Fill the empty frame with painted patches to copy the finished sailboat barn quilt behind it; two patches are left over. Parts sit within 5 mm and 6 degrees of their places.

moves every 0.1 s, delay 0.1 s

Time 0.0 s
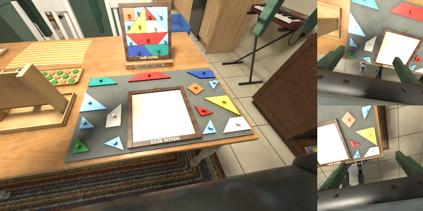C553 R568525328499600500598501518110e615481269 L450527330500600501599499517110e406494271

hold
B503502494
B512506479
B522510461
B527512451
B526512454
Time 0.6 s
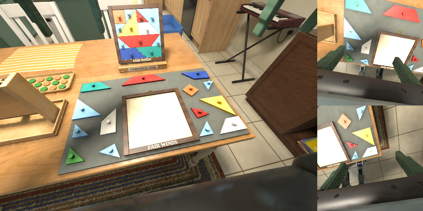C553 R568525328499600500598501518110e615481268 L450527330501600501599499517110e406494271

B518508469
B507503487
hold
hold
hold
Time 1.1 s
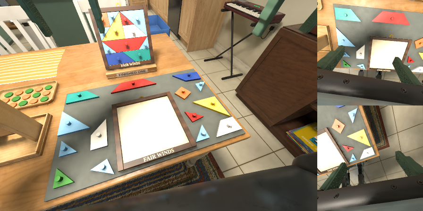C553 R567525328499600500598501518110e615481269 L450526330500600501599500517110e405494271

hold
hold
hold
R508502494500501500460 L496508498500498500460
R517504488500503500460 L492517496500495500460
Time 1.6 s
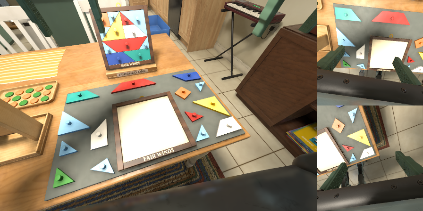C553 R569525327499600500598501518108e616481268 L449528330500600501598499518106e405494271

R527507481500505500460 L487528493500491500460
R536509475500507500460 L483536491500488500460
R542512470500509500460 L479543489500485500460e472514489
R544515467500510500469 L479546488500481500471
R544518466499511500500 L478546486500476500500
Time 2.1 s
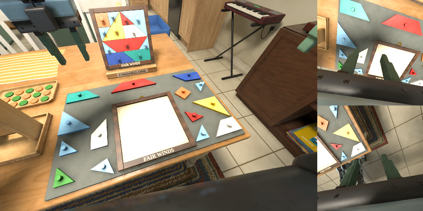C553 R588531314499600501600501504036e634495255 L440548325500600501591499542035e391501266

R540520468499511499500 L479543485499473500500
R528516477499509499500 L484530489500477500500
R515510487500506499500 L491517492500483500500
R510507492499504499500 L494509494500486500500e495499494
R509507493499504500500 L494509494500487500500
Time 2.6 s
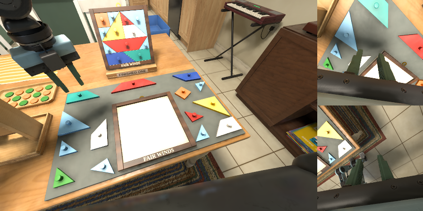C553 R601538304499600500600501490033e644516249 L433562319500600500568499573034e383507260

R509507493500504500500e505517495 L495508494500487500500
R509507492500504500500e503508491 L495509494499487500500
R508507492500504499500e503504488 L494509494500487500500
R508507492500504499500e503504487 L494509494500488500500
R508511493500506500500e502497481 L492511492500485500500
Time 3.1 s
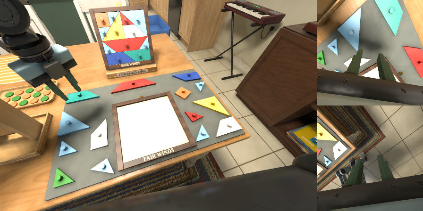C553 R605542300500600501599500483033e646522244 L430567316500600500549500587034e380508257

R508522492499511500500 L488517488500479500500e486516491
R507531491499515500500 L483523484500475500500
R500535497500518500500 L481526482500474500500
R486536512501519500500 L480527482500477501500
R474534524500518500500e503531541 L482526485499482501500
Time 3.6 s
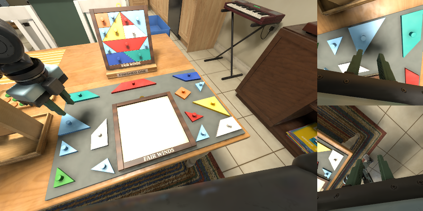C553 R607556298500600500591500460033e646516233 L423577309500600500512500599034e373514252

R470527529500514500500e500553557 L487520491499488500500
R471520529500511500500e494563560 L491513494500493500500
R470517531500510500500e483558560 L495507496
R465515536501510500500e475543559 L498503498500499500500
R462515540500510500500e471526555
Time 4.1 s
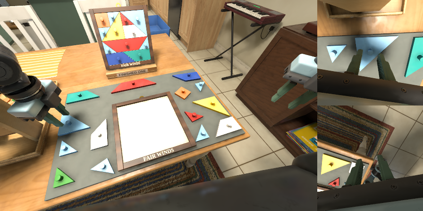C553 R588569316499600500578501438033e640545267 L417585304500600500496500600034e369519246

R461513542500509500500e471510549
R462511542501508500500e470500544 L500499500
R463510542501507500500e469496540
R463509543500507500500e469488537
R463508544500506501500e468484534
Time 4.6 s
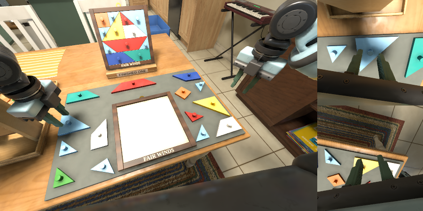C553 R570574336500600500569500428033e626547286 L417585304500600500496500600034e369519246

R464506544501506501500e465483532
R464506545501506500500e460488531
R464506545501506500500
R464505545501506501500
R467504542501505501500
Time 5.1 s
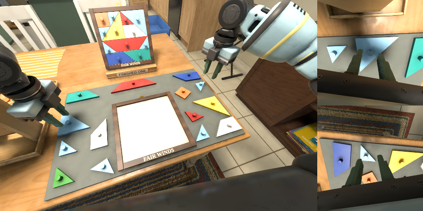C553 R549577359501600499560499420033e605540304 L417585304500600500496500600034e369519246

R471504538501504501500
R477503530501503501500
R484503522500502501500
R492502513
R497501505
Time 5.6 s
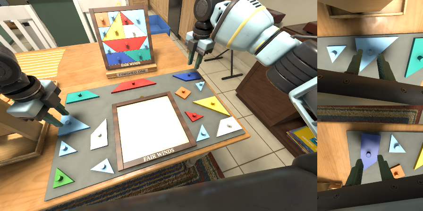C553 R536578375500600499555500416033e579538313 L417585304500600500496500600034e369519246

R500500501501500500500
hold
hold
R500502500
Re500496499 L500501500e501496500
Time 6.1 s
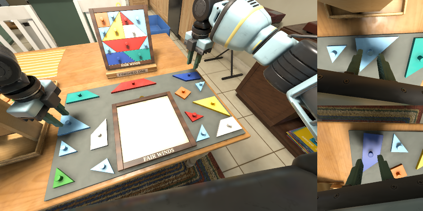C553 R536578375500600500555500416033e579538313 L417585304500600500496500600034e369519246

Re499494499 Le501493501
R500500500e499493498 Le501492501
Re498493498 Le501491501
Re498491498 L500501500e502489501
Re498490497 Le502488502
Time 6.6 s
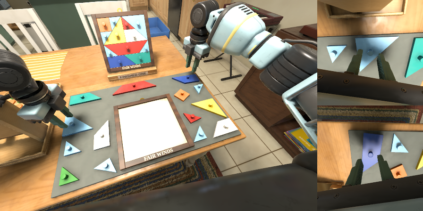C553 R535586377500600500555500416033e579541313 L417592306500600500496500600034e369521248

Re498490497 Le502488502
Re497489497 Le502487502
Re497490497 Le502488502
Re497489497 Le502488502
Re497491498 Le502489502
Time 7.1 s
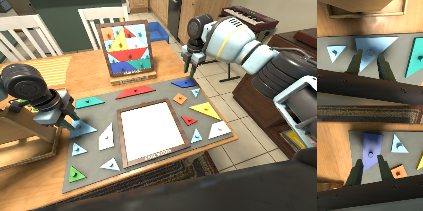C553 R535596380500600500555500416033e577546314 L417603309500600500496500600034e370525252

R500499500e497492498 Le502490502
Re497494498 L500499500e501492501
R500498500 Le501495501
hold
hold
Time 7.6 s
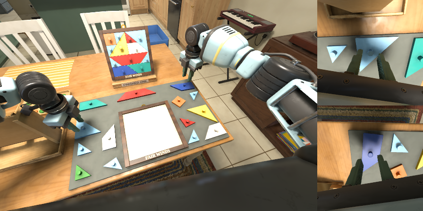C553 R535602381500600500555500416033e575549315 L416608310500600499496501600034e370527255

hold
hold
hold
L501506500501500500500
L503513499
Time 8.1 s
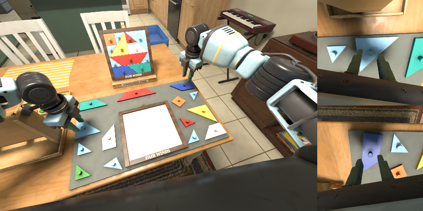C553 R535602381500600500555500416033e575549315 L416609311500600500496500600034e370528255

L502515499
L501512500
L500507500
hold
hold
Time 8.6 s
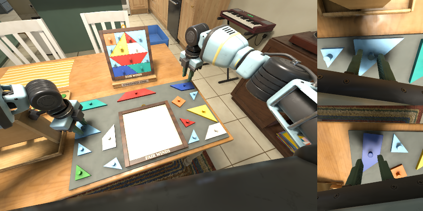C553 R535602381500600500555500416033e575549315 L417614310500600500496500600034e371530256

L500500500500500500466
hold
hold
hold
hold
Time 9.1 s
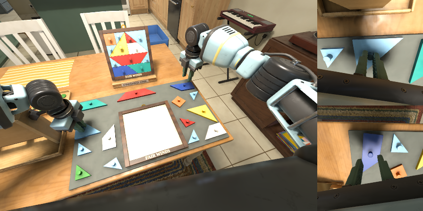C553 R535602381500600500555500416033e575549315 L417614310500600500496500600013e371530256

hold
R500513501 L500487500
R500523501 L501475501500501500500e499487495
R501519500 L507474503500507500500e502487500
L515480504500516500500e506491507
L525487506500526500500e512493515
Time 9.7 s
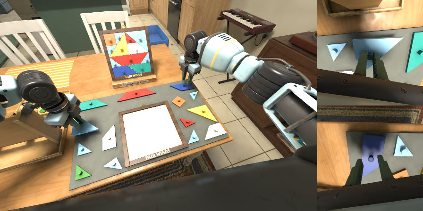C553 R535608382500600500555500416033e574551315 L419606311500600500503500600015e371526255

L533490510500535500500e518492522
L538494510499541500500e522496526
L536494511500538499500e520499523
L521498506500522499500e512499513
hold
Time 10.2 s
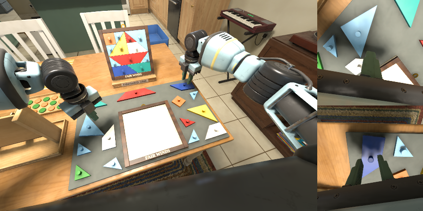C553 R535608382499600500555501416033e574552315 L436601316501600501561499579000e380524266

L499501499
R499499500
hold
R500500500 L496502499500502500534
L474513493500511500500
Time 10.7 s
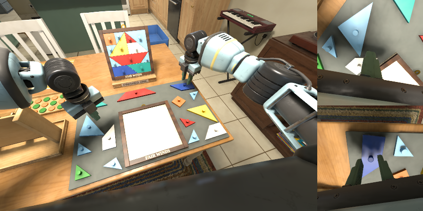C553 R535608382499600500555500416033e574551315 L436601316501600500563499578000e381523267

L455522487500518500500
L465517489500514500500
L487507496
hold
hold
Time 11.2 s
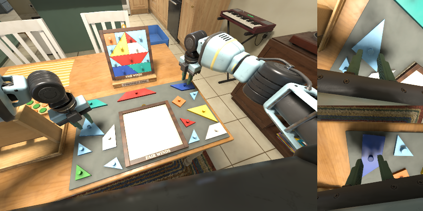C553 R535608382499600500555500416033e574552315 L423608312501600501577499564034e373528259

hold
hold
L500506500
L500513500e501503502
L499516500e502503504
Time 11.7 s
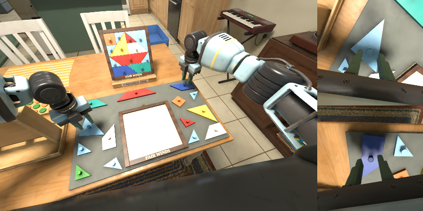C553 R535608382499600500555500416033e574552315 L423610312501600500576499565034e373528259

L499513500
L500508500
L500501501
hold
L500500500500500500466
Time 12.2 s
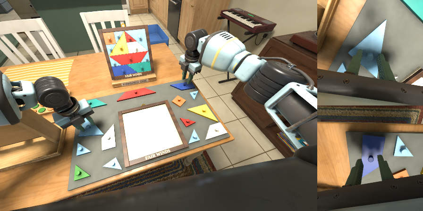C553 R535607381499600500555500416033e575551315 L423613312501600501576499565034e374529260

L500500500
hold
hold
hold
hold
L500487500
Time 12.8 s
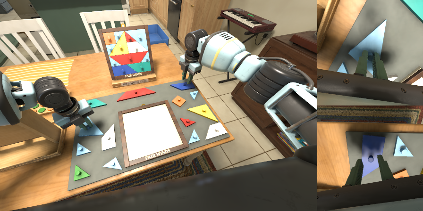C553 R535607381500600500555500416033e575551315 L423613312501600501576499565013e374529260

L501476500500502500500
L507474502500508500500
L516480504500516500500
L526485508500527500500e516490517
L534490510500536500500
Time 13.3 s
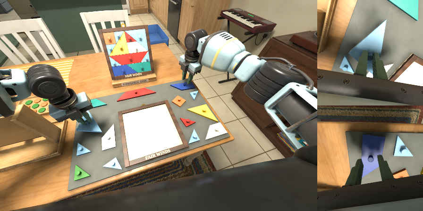C553 R535607381500600500555500416033e575551315 L428603313501600501586499551013e375525260

L540493511500542500500
L543494512500545500500
L544496512500546500500e532499528
L544498512500546500500e533498526
L545498512501547500500
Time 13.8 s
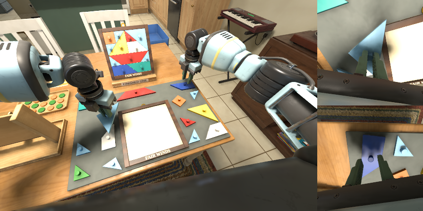C553 R535607381500600500555500416033e575551315 L452599320500600500594500465013e392523276

L544499512501547500500
L544500512500547500500
L544501512500547500500e537506519
L544502512500547500500e539505517
L544503512500547500500e540507515
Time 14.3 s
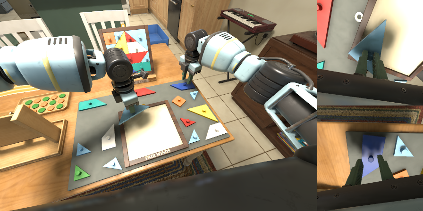C553 R535607381500600500555500416033e575551314 L473599326500600500542500409013e407526286

L544504512500547499500e540511513
L543505512501546499500e540513511
L539505511501542500500e539510508
L534505509501536500500
L525505507500527500500
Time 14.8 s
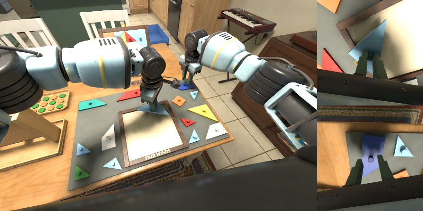C553 R535607381500600500555500416033e575551315 L497602333501600500457501410013e432532293

L517505505500519500500
L508503503500510500500
L503501501
hold
hold
R500507500 L500507499
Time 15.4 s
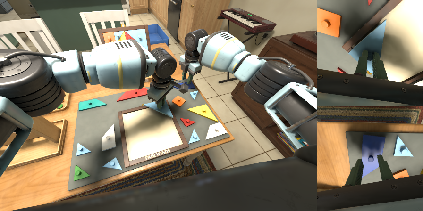C553 R535607381500600500555500416033e575551315 L502604335501600500441500419013e437535294

R500514499 L500514498
R500516499 L500516498
R500513500499500500466 L500513500
R500507500 L501509502
L502507503500501500500
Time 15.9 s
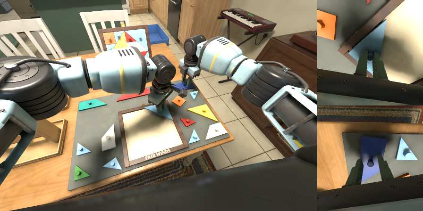C553 R535613381500600499555500416020e573554314 L502610334501600500442500419013e438539294

hold
hold
R500500500 L500500501
hold
L500500501500500500511
hold
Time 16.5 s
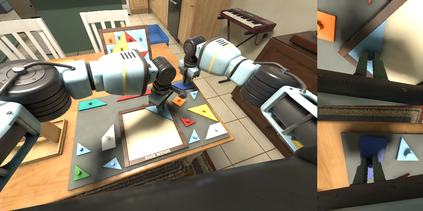C553 R535613381500600499555500416013e573554314 L502611335501600500441500419013e439539294

hold
hold
R500498500 L500499500500500500510
R500488500 L500493500e500492500
R500477501 L498487501
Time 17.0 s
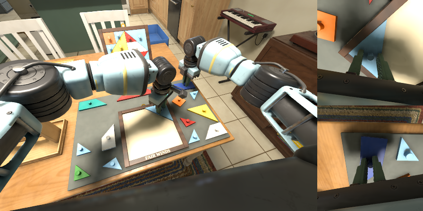C553 R535613381500600499555500416013e574553314 L502611335501600500441500419034e439538294

R500475500 L489486501
R499482498500499500500 L477488502500501499500
R495490492500492500500 L461490505
R490495485500484500500 L449491507500502500500e458490494
R485496474500474500500 L440492507500502500500
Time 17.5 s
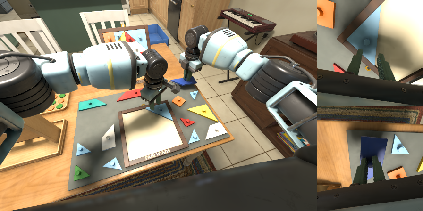C553 R534603379500600500561500421013e578550314 L490604336501600500440501420034e425534292

R479494465500465500500e519500496 L436494507500502500500
R476494459500458500500e518499496 L434497507500502500500
R474494456499455500500 L434498508500503500500
R473495455499454500500 L434500508e461500482
R473497455499453500500 L434502508499502501500e466499481
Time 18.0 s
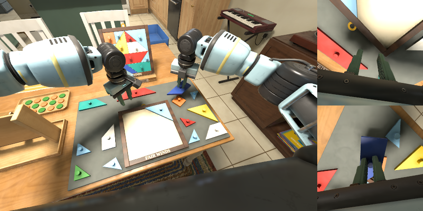C553 R522600359500600500598500479013e585551313 L455602340502600501436502423034e401532284

R473497454499453500500 L434503508500503501500e470501482
R473498454499453501500 L436505507500503500500e473504483
R473500454499454500500 L441507506500502500500e477506484
R473500455500454500500 L449506506e484506489
R472499456500454500500 L462506505500501500500e490504492
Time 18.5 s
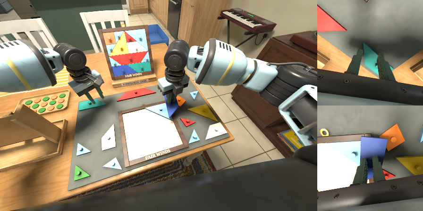C553 R509599334500600500579500561013e583551313 L422604343501600500433501426034e387534275

R473502455500454500500 L475509502500501500500
R473502455500454500500 L488505502
R474503454499454500500 L496502501
R474504455499454500500 L500500500
R474505456500454500500e471500503
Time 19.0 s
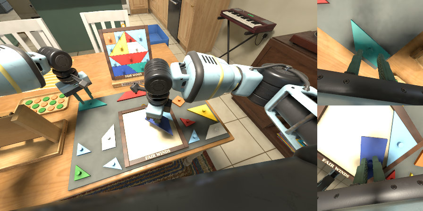C553 R496600312500600500513500599013e574553314 L412607345502600501432501426034e386536274

R475504460500458500500e471498502
R479503465500464500500
R485505474500474500500
R490506482500482500500
R495504491500491501500
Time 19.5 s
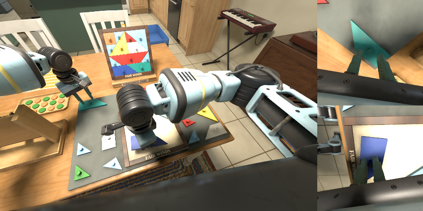C553 R485603292500600500446500584013e559553315 L412607345501600501432501426034e386536274

hold
R500500500499500500500
hold
hold
R498501498501500499500 L500507500
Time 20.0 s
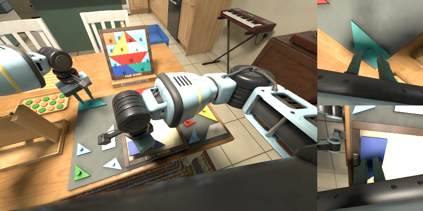C553 R484604289500600500439500579013e557554314 L412607344501600501433501426034e386536273

R496502496 L501514501
R497507496 L500516500
R499512498 L500512500500500500466
R500514500500499500500 L500507500
R500513500
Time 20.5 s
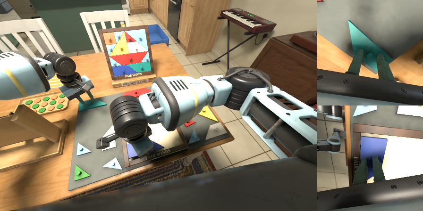C553 R483607288500600501439500579013e556555314 L413613345501600500433501426024e387539274

R499510498
R498506496
R498503497
hold
hold
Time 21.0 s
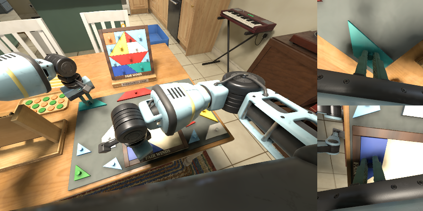C553 R482612287501600501438500579013e555558313 L413613345501600500433501426013e387539274

hold
R500500500500500500511
hold
hold
hold
R500496500500500500510 L500494500
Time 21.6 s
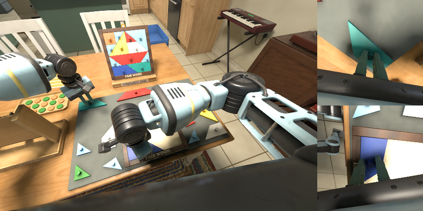C553 R482612287501600501438500579024e555558313 L413613345501600500433501426013e387539274

R500489500 L500482500
R503485504500501500500 L499475501
R508487512500503500500 L500478500
R515490522500505500500 L505486498500496500500
R522490532500507500500 L512493494500489500500e500493501
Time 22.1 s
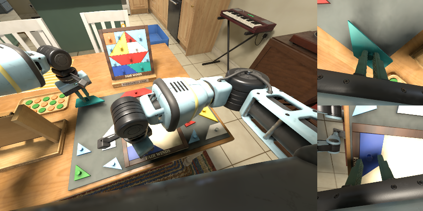C553 R484606290501600501441500580034e559555314 L413604345501600501433501426013e386535273

R527491540500508500500 L522495489500480500500e500491500
R531493545500509500500 L533494484500470500500e501490500
R531495546500510500500 L540493481500463500500e504491503
R530498545500510500500 L543495479499460500500e506491504
R529500543500509500500 L543496478499459500500
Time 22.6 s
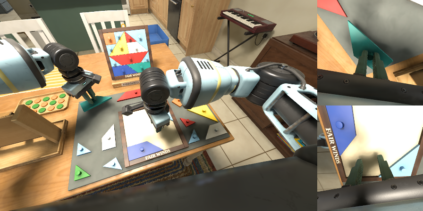C553 R499602313500600500454500589034e578551314 L428601337501600501476501403013e387530274

R529500543500509500500e524493496 L543496479500458500500
R530502543500509500500 L543497479500458500500
R530504543500509500500 L543498478500458500500
R529505542500509500500 L543498478499458500500e517494511
R526505539500508500500 L544499478499457499500e522492513
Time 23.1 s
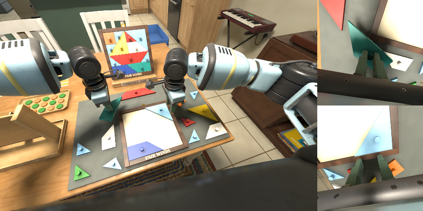C553 R513603334500600499468501595034e587549312 L449599327500600501543501410013e392528277

R524505535501508500500 L545500478500457499500e524492513
R519507527501506500500 L545500478500457500500e527493514
R513509519500504500500 L545501477500456500500e529496514
R507506511 L546502477500456500500e533497514
R503503504 L546503477500456500500e535496513
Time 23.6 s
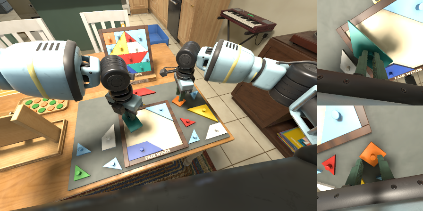C553 R524607351499600499481501598034e590550311 L476600314500600501597500475013e409524287

L546503477500456500500e538497512
L547504477501455499500e540496510
L544505478501457499500
L539503480500462500500
L531504484500469499500
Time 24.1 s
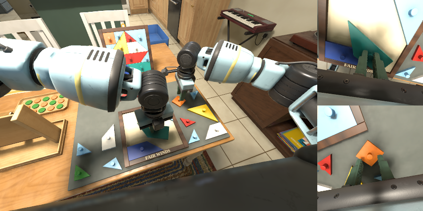C553 R524607352499600499481501598034e590550311 L498602303500600501589500545013e426522291

L523505489500478499500
L513504494500487500500
hold
L500500499500499500500
hold
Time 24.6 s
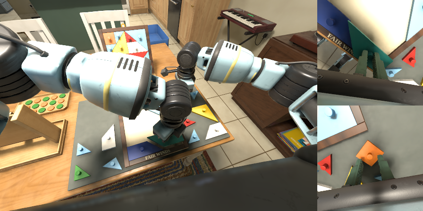C553 R524607352499600499481501598034e590550311 L508604298500600500568500573013e436523293

hold
R500505500 L500504500
R499512499501501500500 L499512500
R498515499 L499516500
R499514500500500500466 L499514500e502506501
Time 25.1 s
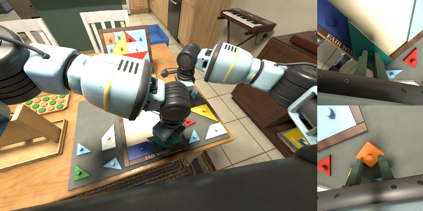C553 R524609352500600500481500598034e590551311 L508606298500600500568500573013e436525293

R500509500 L501511499e505501500
R500505500 L503508497e505502501
L504504497
hold
hold
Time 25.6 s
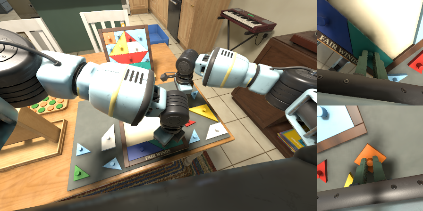C553 R524612351500600500481500598013e590553311 L509610297500600501568500574014e438526293

hold
L501500499500500500511
hold
L500499500500500500514
R500492500 L499495501
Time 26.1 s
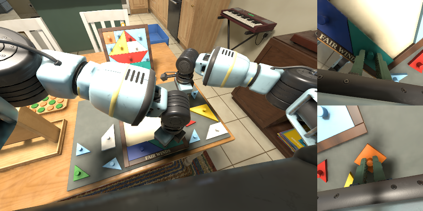C553 R524612351500600500481500598013e590553311 L509610296500600501568500574031e438526293

R500479500 L499489501
R495474498500501500500e498486502 L494486499
R488477495500503500500e494486503 L484487498500502500500
R478483490500506500500 L469490497500504500500
R469488486500508500500 L455492496499506500500
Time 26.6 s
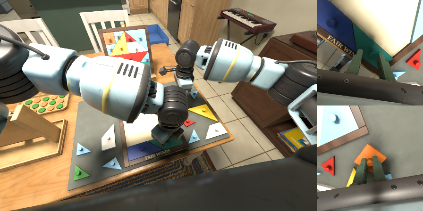C553 R520603350499600500484500599013e587548312 L504606296500600501569499572034e431522292

R461491484500510500500 L446491496499507500500
R457493482500511500500 L440493495500508500500e441490482
R455495481500512500500 L438496494500508500500e441492477
R456497481500512500500 L438497494500508500500e442495472
R456499481500512500500 L437499494500508500500e444499467
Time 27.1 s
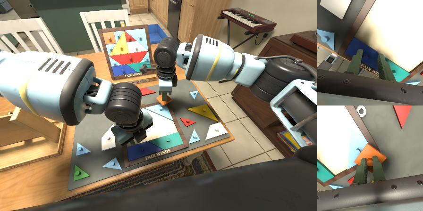C553 R502599341500600500502500600013e575548315 L478602293501600501578499563034e406519284

R456502481499512500500 L437501494499508500500e446501462
R455503481500511500500 L437503494499508501500
R456505481500511500500 L437505494500509501500
R459505482500511500500e463501495 L442506494500508500500
R463505484500510501500e466499495 L448506495500507500500
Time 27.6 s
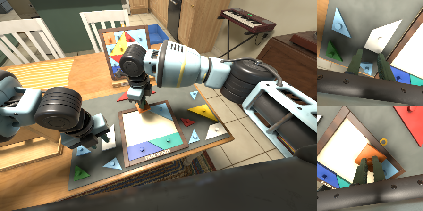C553 R476601330500600499525500597013e550550314 L441604290501600501587499549034e373522257

R471506488500508501500e474503494 L459506496500505501500
R480508491500505500500e480505495 L471508497500504501500e483514476
R489506495500503500500 L484506499e490514485
R495503498 L493503500
hold
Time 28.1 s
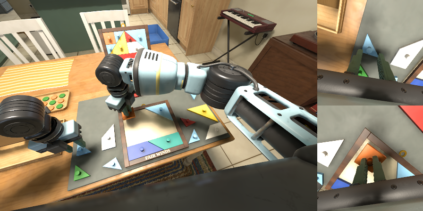C553 R464604324500600499536500593013e541551312 L425606288501600501591499542034e365527244

hold
R501501500 L500502500
R501507499 L500508500
R501513499 L500513500
R501515499 L501515500
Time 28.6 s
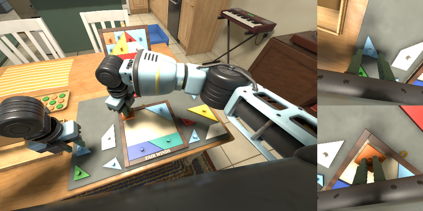C553 R464606324500600499536501593013e541552311 L425609288501600501590499543034e365528245

R500513500 L501513500500500500466
R498510501 L500508500
R496506502
R497503501
hold
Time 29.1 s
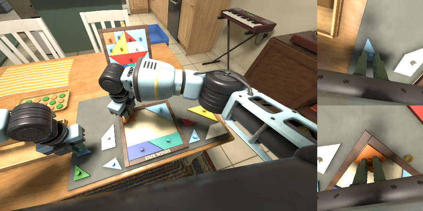C553 R464611324500600499536501593013e540554311 L425613288501600501591499542014e366530246

hold
hold
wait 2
R500500500500500500511
hold
hold
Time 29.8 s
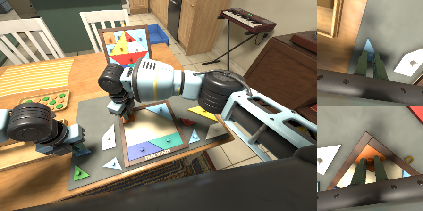C553 R463611324500600499536501593024e540555310 L425613288501600501590499543013e366530246

hold
R500496500500500500510 L500493500
R500489500 L500481500
R506485499 L504474500
R516486495 L510477501e505486505
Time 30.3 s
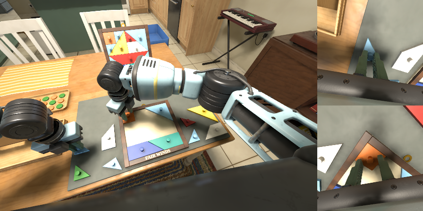C553 R464607324500600499536501593034e541553311 L425606288501600501590499543013e365528245

R529488491e531495508 L520483504
R543489486e545496508 L529487505
R553490483500499500500e555498506 L536491507
R560494480e560500503 L540495507
R563496479 L541496507
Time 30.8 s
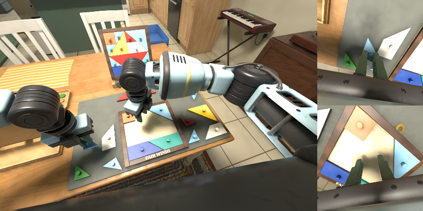C553 R488602317500600500535500594034e565552315 L441600291500600501591499542013e375521259

R564499479499499500500 L542499507
R563502478 L542501507
R563504479 L542503507
R559505480500499499500e558497478 L539505507
R554507482 L535505506
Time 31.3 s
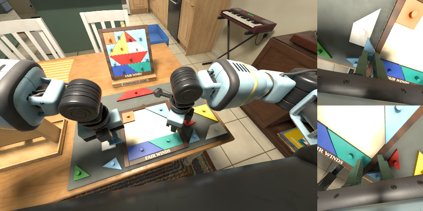C553 R521603307499600500534500594034e599552308 L462601295500600500591500543013e392521276

R543508486 L528506505
R531510489 L520507503
R518508493 L511506502
R507504498 L504503501
R501501500
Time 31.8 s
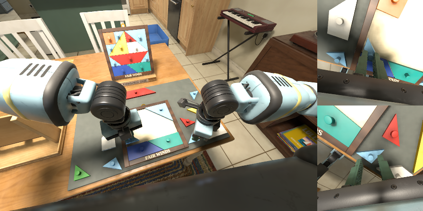C553 R535607302500600500533500594034e613553299 L472604296500600500590499543013e400523282

hold
hold
R501507500500499500500 L500507500e501499501
R501514500 L499514500
R500516500 L500516500
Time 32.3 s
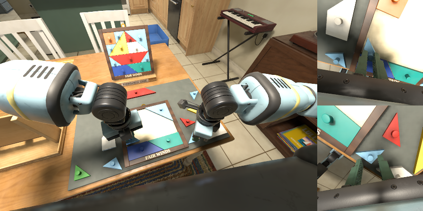C553 R536609302500600500533500595034e613553299 L472606297501600500591499543013e401524283

R499513500500500500466 L500514500
R500508500 L499510498
L498506496
hold
hold
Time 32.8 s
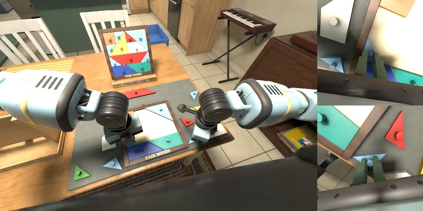C553 R536614302500600500533500595013e613556298 L471612296501600501591499542013e401527283

hold
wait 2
L499500499500500500511
hold
L500500500
hold
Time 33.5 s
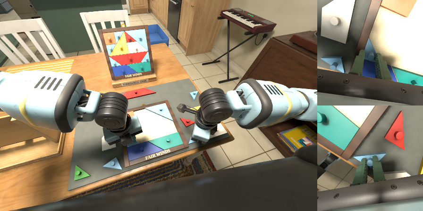C553 R536614302500600500533500595013e613556298 L471612296501600501591499543024e401527283

R500493500 L500496500500500500510
R500481500 L500489500
R486474505 L500485506
R463475514 L500486515500499500500
R449484520e449495531 L498489528499497500500
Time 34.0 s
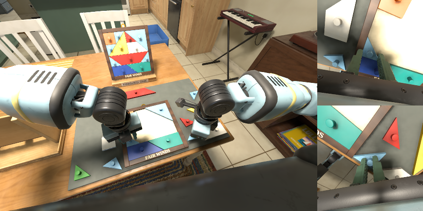C553 R529605305500600500533500595013e606553304 L471606299501600501590499543034e400525283

R448497520e449499526 L498490541499495500500
R462504514e462502516 L499491551500494500500e511499506
R482504506 L499493556501494500500e515501508
R496501502 L498495559501494500500e520506510
L498499560500494500500e523511511
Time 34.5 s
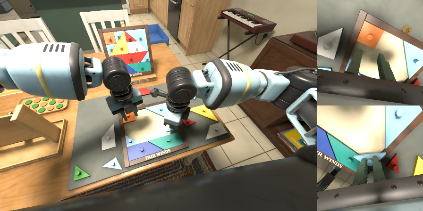C553 R513604310500600500533500595013e590552311 L470602322501600500586499551034e405524285

L498502559500494500500e528513512
L497504557501494500500e531516512
L498506552501494500500e534518511
L499506546501495500500e538516510
L499506540501496501500
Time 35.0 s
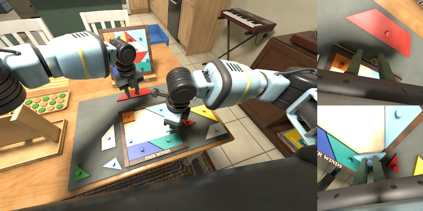C553 R513604310500600500533500595013e590553311 L468604354501600500579499561034e424534292

L499507532501496501500
L499509522
L499507512
L500503504
hold
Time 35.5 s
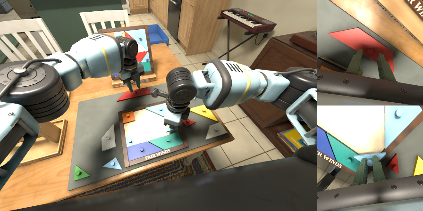C553 R513604310500600500533500595013e590553311 L468607364501600500577500564034e438540294

hold
R501507500 L500507500
R501514500 L500514500
R500516500 L500516500
R500513500 L500513500500500500466
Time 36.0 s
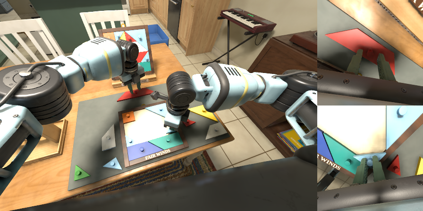C553 R513608310500600500533500595013e590554310 L468611364500600500577499564034e438542294

R502510498 L500507500
R504507498
hold
R501501499
hold
hold
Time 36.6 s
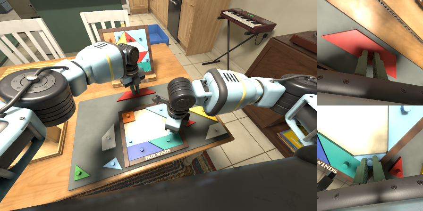C553 R514612310500600500533500595013e591557309 L468613364501600500577499564013e439544294

hold
hold
R501501499500500500511
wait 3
R500496500500500500510 L500494500
R500489500 L500482500
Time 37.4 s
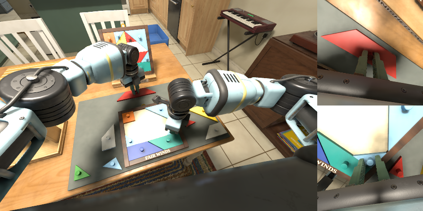C553 R514612310500600500533500595030e592557309 L468613364500600500577499564013e439544294

R503484505 L501475497500503500500
R508485515 L503476493500511500500
R516488527 L505483487500521500500e481483499
R524489539 L508489481500531500500e478485498
R530490549 L510493475499538500500e479486497
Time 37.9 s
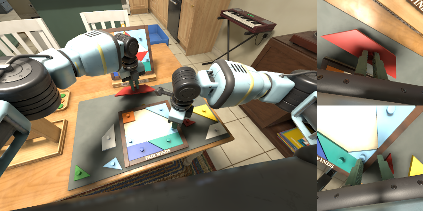C553 R519605318500600500533500595034e597552308 L469602360500600501589499545013e430535293

R534493555 L511494472499542500500
R535498556 L511495471499544500500
R535502557 L512496471499545500500
R533505554e500496501 L512497471500545500500e487494497
R530507548e496497502 L512498472500545500500e488494498
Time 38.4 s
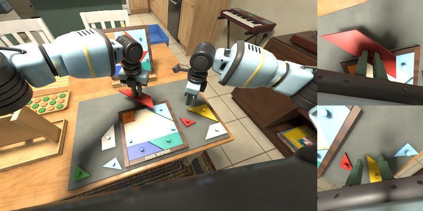C553 R536603348499600500533501595034e602549307 L476600345500600501595500467013e421531291

R524508539e494499503 L511499471499545500500e491496497
R517510528 L512499471499545500500e493498498
R510509516500500499500 L512500471500545500500e493499498
R504505507 L512501471500545500500e496499499
L512502471499545500500e497500499
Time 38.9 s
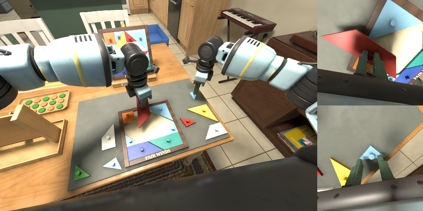C553 R545607363499600500533501594034e600549308 L482599331501600501546501411013e417530290

L511503471499545500500e499502500
L512504471500546500500e499503500
L512504471500545500500e500501500
L511504473500542500500e503502501
L510504475499538500500e503502501
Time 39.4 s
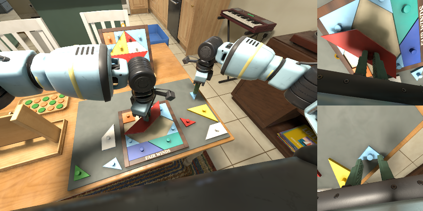C553 R545607364500600500533500594034e599549308 L489601314501600501457501410013e417530290

L508505480499531500500e503502501
L506504486500522500500
L503505492500513500500
L501502497500506500500
hold
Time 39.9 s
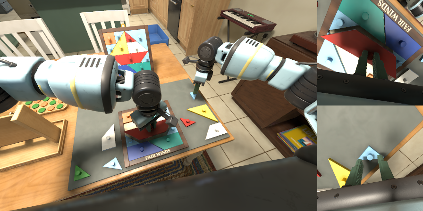C553 R545607364500600500533500594034e599549308 L492604306501600500424501435013e418531291

hold
L500500500
R500504500 L500504500
R500511500 L500510500
R500515500 L500514500
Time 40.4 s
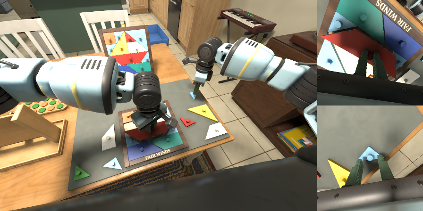C553 R545609364500600500533500594034e599550308 L492606306501600500423501436013e418533291

R500514500 L500514500
R500510500500500500466 L500512499
L500508498
L500504498
hold
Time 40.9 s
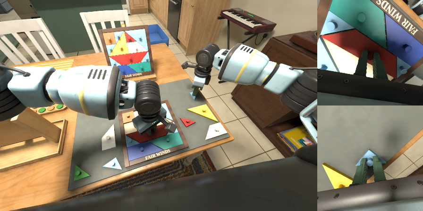C553 R545614364500600500533500595014e599552308 L492611306501600500423501436013e419536291

R500500500
hold
hold
hold
hold
L500500500500500500511
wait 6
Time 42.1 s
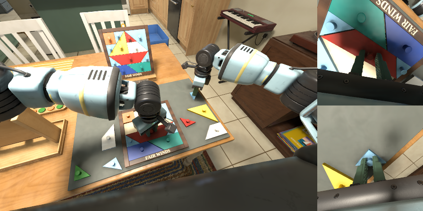C553 R545614364500600500533500594013e599552308 L492611306501600500423501436024e419536291

hold
R500493500 L500497500500500500510
R500481500 L500490500
R495474498 L498486498
R486477494 L494488494500499500500
R474483489 L488491490500497500500
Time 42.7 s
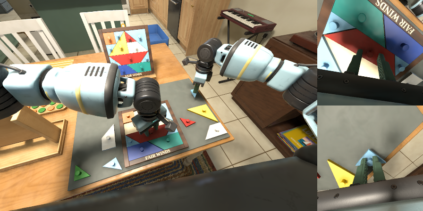C553 R545607363500600500533500594013e599550308 L492608305501600500423501436034e418534291

R463487484e486494507 L483491486500496500500e482490494
R455490480e480495509 L479492482500495500500e478490492
R450493477e474499510 L476494479500495500500e476492489
R447496476e469500510 L475497478500494500500
R446498476 L475498478500494500500
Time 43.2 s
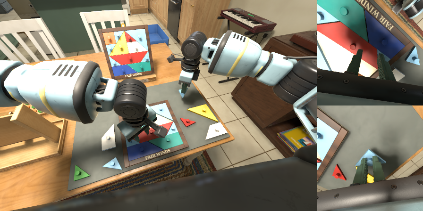C553 R525600354500600500533500594013e590547312 L483603297501600501428501431034e408530287

R447499477 L475499478499494500500
R447500476 L475500478499495500500
R447503476 L475502478500495500500
R447505477e456501503 L475504479500494500500
R449506478 L477505479499494500500
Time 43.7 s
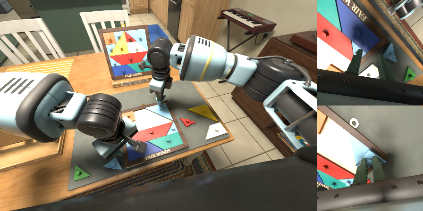C553 R494600339500600500533500595013e565549315 L468603284501600501437502423034e391530277

R455505480 L480505481499495500500
R465506483 L484506485500496501500e485501489
R475507488 L488507490e489502492
R485506494 L493506494500499500500e495502495
R494503498 L497504497
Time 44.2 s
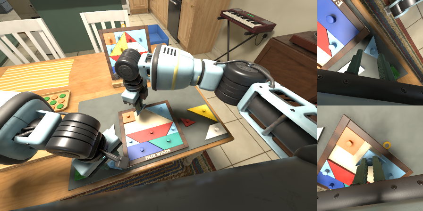C553 R475604330500600500533500595013e550551314 L459607276501600501442501418034e384532272

hold
hold
R500500500
R500504500 L500504500
R500511500 L499511500
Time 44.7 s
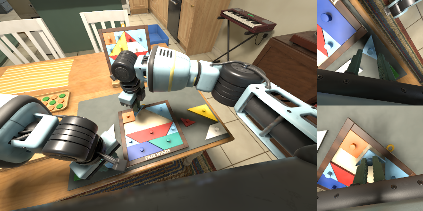C553 R474604330500600500533500595013e550551314 L459607275501600501443501418034e384531272

R500516500 L499515500
R500515499 L500514500
R499511500 L501510500500500500466
R498508502 L500505500
R497505502
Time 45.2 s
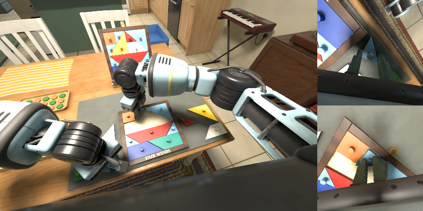C553 R473611330500600500533500595013e549555313 L459613275501600500442501418019e385536272

hold
hold
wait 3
R500500500500500500511
hold
hold
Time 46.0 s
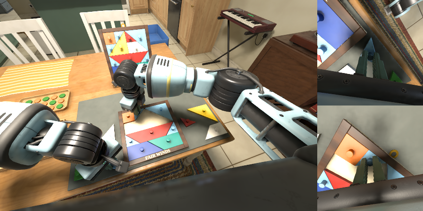C553 R473611330500600500533500595021e548555313 L459613275501600500443501418013e385536272

hold
R500496500500500500510 L500493500
R500489500 L500481500
R505485499 L501475504500496500500
R515486497e518492504 L503477510500490500500
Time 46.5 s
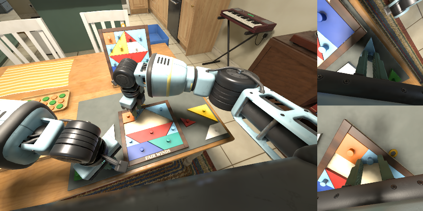C553 R473609330500600500533500595034e548554313 L459610275501600500443501418013e384533272

R529487495e532493505 L505483519500483500500
R543488492e546495504 L507488528500475500500
R553490490e555497501 L508492535500468500500
R559494489e560498497 L508495539500464500500
R562498489e562499492 L508498541500463500500e515498510
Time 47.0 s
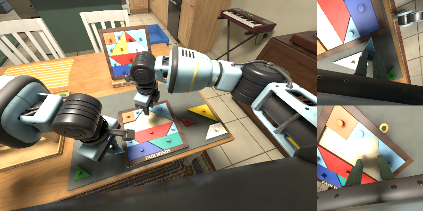C553 R490603327500600500533500595034e567551315 L461601287501600500476501403013e387529274

R563502488500499500500e562500486 L509501541500463500500e517499513
R559505488e558501482 L509503539501465500500e517502511
R553507489e551501480 L508505534501468500500e516505510
R542509492 L505506527500474500500e514504509
R531510495 L504506520500482500500
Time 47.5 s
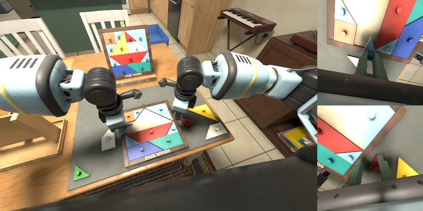C553 R524604321499600501532500595034e602551306 L466602309501600501545500411013e396530281

R518509497 L502505512501489500500
R507505498 L501503505
hold
R500500500
hold
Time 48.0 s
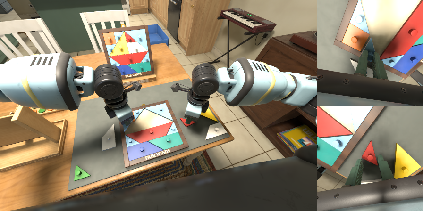C553 R531607320500600500532500595034e607552304 L466604314501600501557501418013e398531282

R500504500 L500504500
R500511500 L500511500
R500515500 L499515499
R500514500 L499515499
R500510500500500500466 L499511501
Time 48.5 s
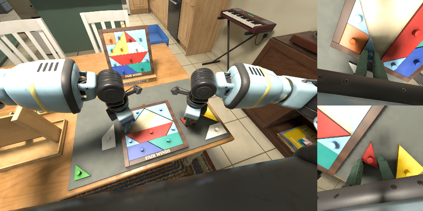C553 R531613320500600500532500595034e607554303 L466609313501600501557501418013e398534282

L498508502
L497504502
L498502501500499500500
hold
hold
hold
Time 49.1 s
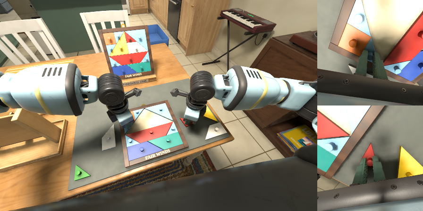C553 R531614320500600500532500595013e606555303 L466612314501600501557500418013e398536282

hold
L499500500500500500511
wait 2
L500500500
R500493500 L500496500500500500510
R500481500 L500489500
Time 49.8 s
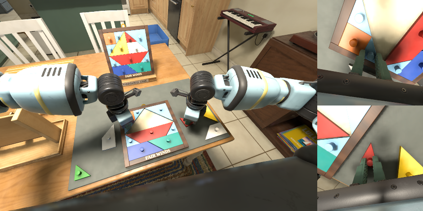C553 R531614320500600500532500595013e607554303 L465611314501600501557500418031e398535282

R494475502 L498486498
R485476504500502500500 L494488495
R472482507500504500500 L488491491
R459486510500505500500 L483492487
R448491512500506500500e451497521 L479494484e479492486
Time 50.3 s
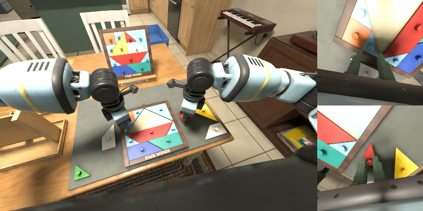C553 R525603322500600500535500594013e601551307 L463606312501600501557500418034e394533280

R443497514500506500500e445498519 L477498482
R444502514500506500500e445500514 L477501481
R449505512501506500500e449501509 L479502483
R459506510501505501500 L484505486
R471508507501504501500 L489507490
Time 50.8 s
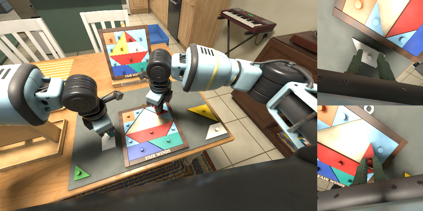C553 R496601328500600500545500589013e573550315 L452604302501600501557500418034e383530271

R484507505 L494506494
R493504502 L497503498
R499501501500500500500
hold
hold
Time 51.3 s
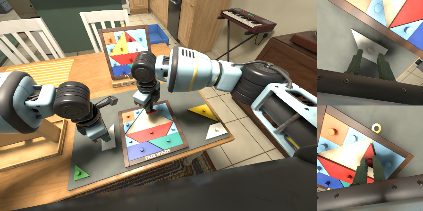C553 R488604330500600500548500588013e564551315 L448607299501600501557500418034e380531268

R500507500 L500508500
R501514500 L500514500
R501516500500499500500 L500516500
R500513500 L500513500500500500466
R500510501 L500507500
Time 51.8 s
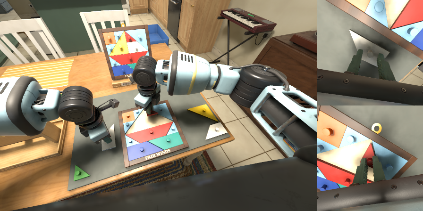C553 R488609330500600500547500588013e564554314 L448612299501600501557500418034e381535268

R500507501 L500502500
R500503501
hold
hold
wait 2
R500501501500500500511
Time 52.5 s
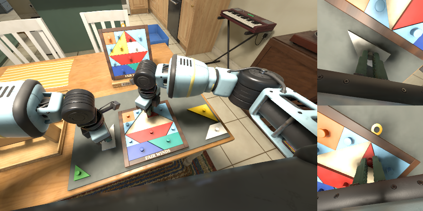C553 R488611330500600500547500588013e564555314 L448613300501600501557500418013e381535269

hold
R500500500
hold
R500496500500500500510 L500493500
R500489500 L500481500
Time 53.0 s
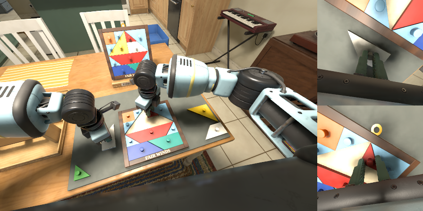C553 R488611330500600500547500588031e564555314 L448613299501600501557500418013e381535269

R505485500 L504475502500504500500e501484500
R514486500500499500500 L511477505500510500500
R527488502500497500500 L521482509499518500500
R539490503500495500500 L531487512499527501500
R548491503500494500500e545492495 L538490515500533500500
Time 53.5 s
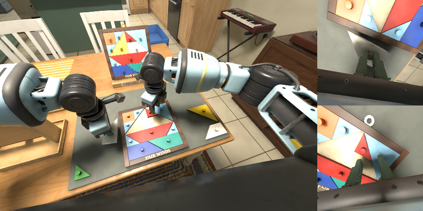C553 R496605331500600501545500589034e570553315 L454602302501600500540500408013e384530271

R553493503500493500500e549491491 L542493517501537500500
R555495503499492500500 L543496518501539500500
R556498503499492500500 L544499518500539500500e542500523
R556502503500493500500 L544502518500539500500e541504520
R556504503500493500500 L545503518501540499500e544505518
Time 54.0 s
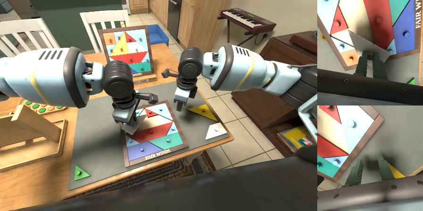C553 R528602334499600501531500595034e601549307 L479600313500600500465500406013e408530287

R553506503499493499500 L542505516500538499500
R548506503500494499500 L537506515500534500500
R538507502500495500500 L529507512501527500500
R527509502500497500500 L521506509501519500500
R516508501500498500500 L512505505500512499500
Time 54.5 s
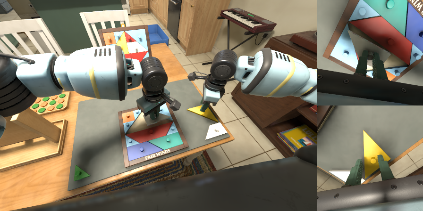C553 R549605335499600500521500598034e616549297 L496603320501600500422501437013e424533292

L505503502
R501501500
hold
hold
R500507500 L499507500
R500514500 L499514500
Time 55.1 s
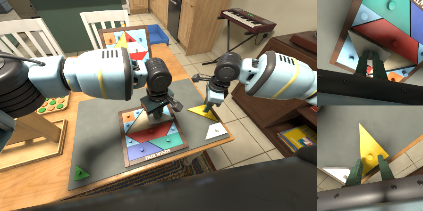C553 R552607336499600500520500598034e619550295 L498604321501600500418501443013e427535293

R500516500 L500516500
R500512500500500500466 L501513500
R500507500 L501510500e501502500
Re500496501 L501507499
hold
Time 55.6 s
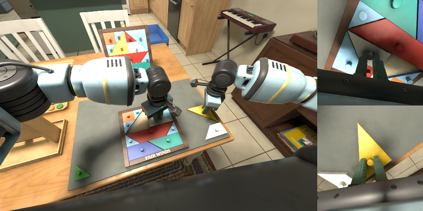C553 R552613335499600500520500598014e618552295 L498611321501600500418501442013e428538293

hold
hold
L500500501500501500511
hold
L500500500500500500500
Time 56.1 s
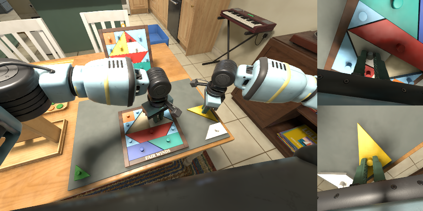C553 R552613336499600500520500598013e618551295 L499611321501600500418501443024e428538293

hold
R500494500 L500497500500500500510
R500482500 L500490500
R494474499500503500500 L495485497
R484476496500510499500 L486484493
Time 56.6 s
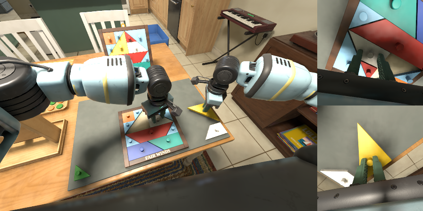C553 R552608335499600500521500598013e619549295 L498609320501600500418501443034e428537293

R468482493500518499500 L473486486500500500540
R454486491500527500500 L460488480500500500540e457488489
R444490488500533500500 L451487476500500500540e451486484
R438493486500537500500 L446486472499500500540e447486478
R435495486500539501500 L444485470499500500534
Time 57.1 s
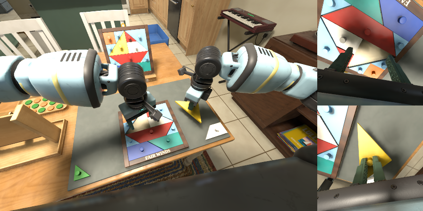C553 R530600330500600500561500579013e606549304 L480601311501600501418501443084e410531288

R434498486500540501500e444503522 L443485470
R434502485500540501500 L442485470
R435504485500540500500 L442485470
R439506486500538500500 L446486472e454493451
R445506488500534501500 L452487475
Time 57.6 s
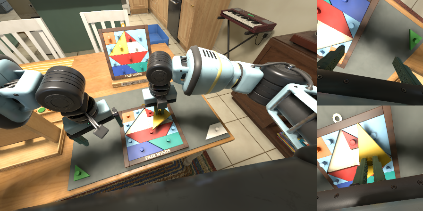C553 R496600322500600500598500519013e576551314 L450593294502600501418502443110e381527268

R456506490501527501500 L461489480
R468506493501520501500e469502498 L472492485
R481506496500512500500 L484496492500500501500
R493503499500505500500 L494499497
hold
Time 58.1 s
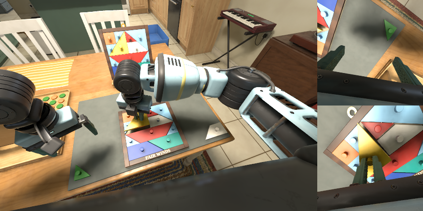C553 R478604317500600500598500480013e555554314 L434589286501600501418501443110e367526248

L500500500
hold
R500504500
R501511500
R501515500
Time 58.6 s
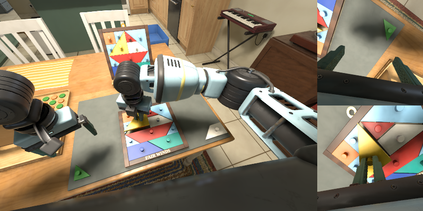C553 R478606317500600500598500480013e555556314 L434589286501600501418501443110e367526248

R500514500
R500511500
R500508499
R500505500
hold
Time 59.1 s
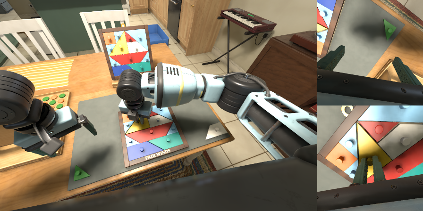C553 R478611317500600500598500480013e555559313 L434589286501600501418501443110e367526248

hold
R500500500500500500511
hold
hold
hold
R500499500500500500510
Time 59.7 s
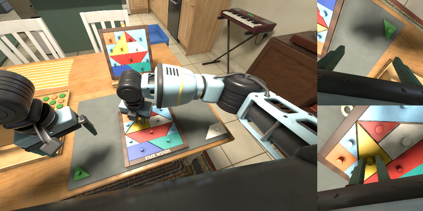C553 R478611317500600500598500480024e555559313 L434589286501600501418501443110e367526248

R500493500
R502487500
R510485499
R520486498500500500540
R535487497500500500540
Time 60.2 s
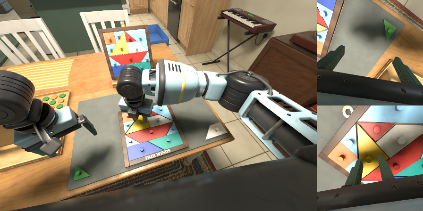C553 R480607317500600500598500480034e557557314 L434589286501600501418501443110e367526248

R546487496500500500540e546494500
R554487495499500500540e553491497
R558485495499500500535e557490493
R560485494
R560485494
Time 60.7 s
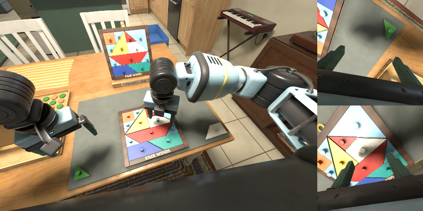C553 R504600315499600500598501480074e581553313 L434589286501600501418501443110e367526248

R560485494
R559486495
R554487495
R547488495e540486473
R535491497
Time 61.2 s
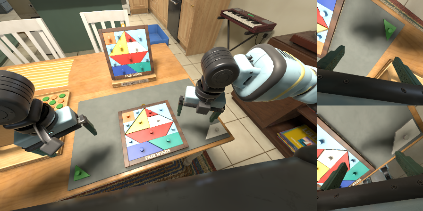C553 R538591313499600500598501480109e616547298 L434589286501600501418501443110e367526248

R523494498
R511498499
hold
R500500500
hold
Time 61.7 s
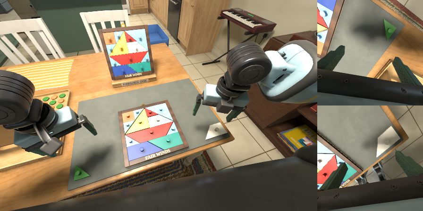C553 R546589312500600500598500480109e621545294 L434589286501600501418501443110e367526248

hold
hold
hold
hold
hold
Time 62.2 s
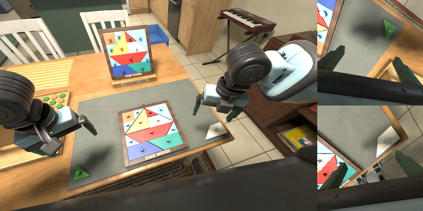C553 R546589312500600500598500480109e621545294 L434589286501600501418501443110e367526248

hold
hold
hold
hold
hold
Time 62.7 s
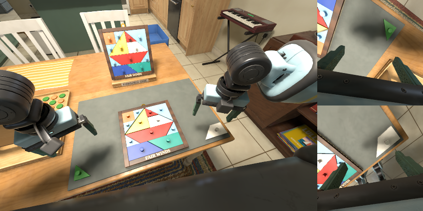C553 R546589312500600500598500480109e621545294 L434589286501600501418501443110e367526248

done
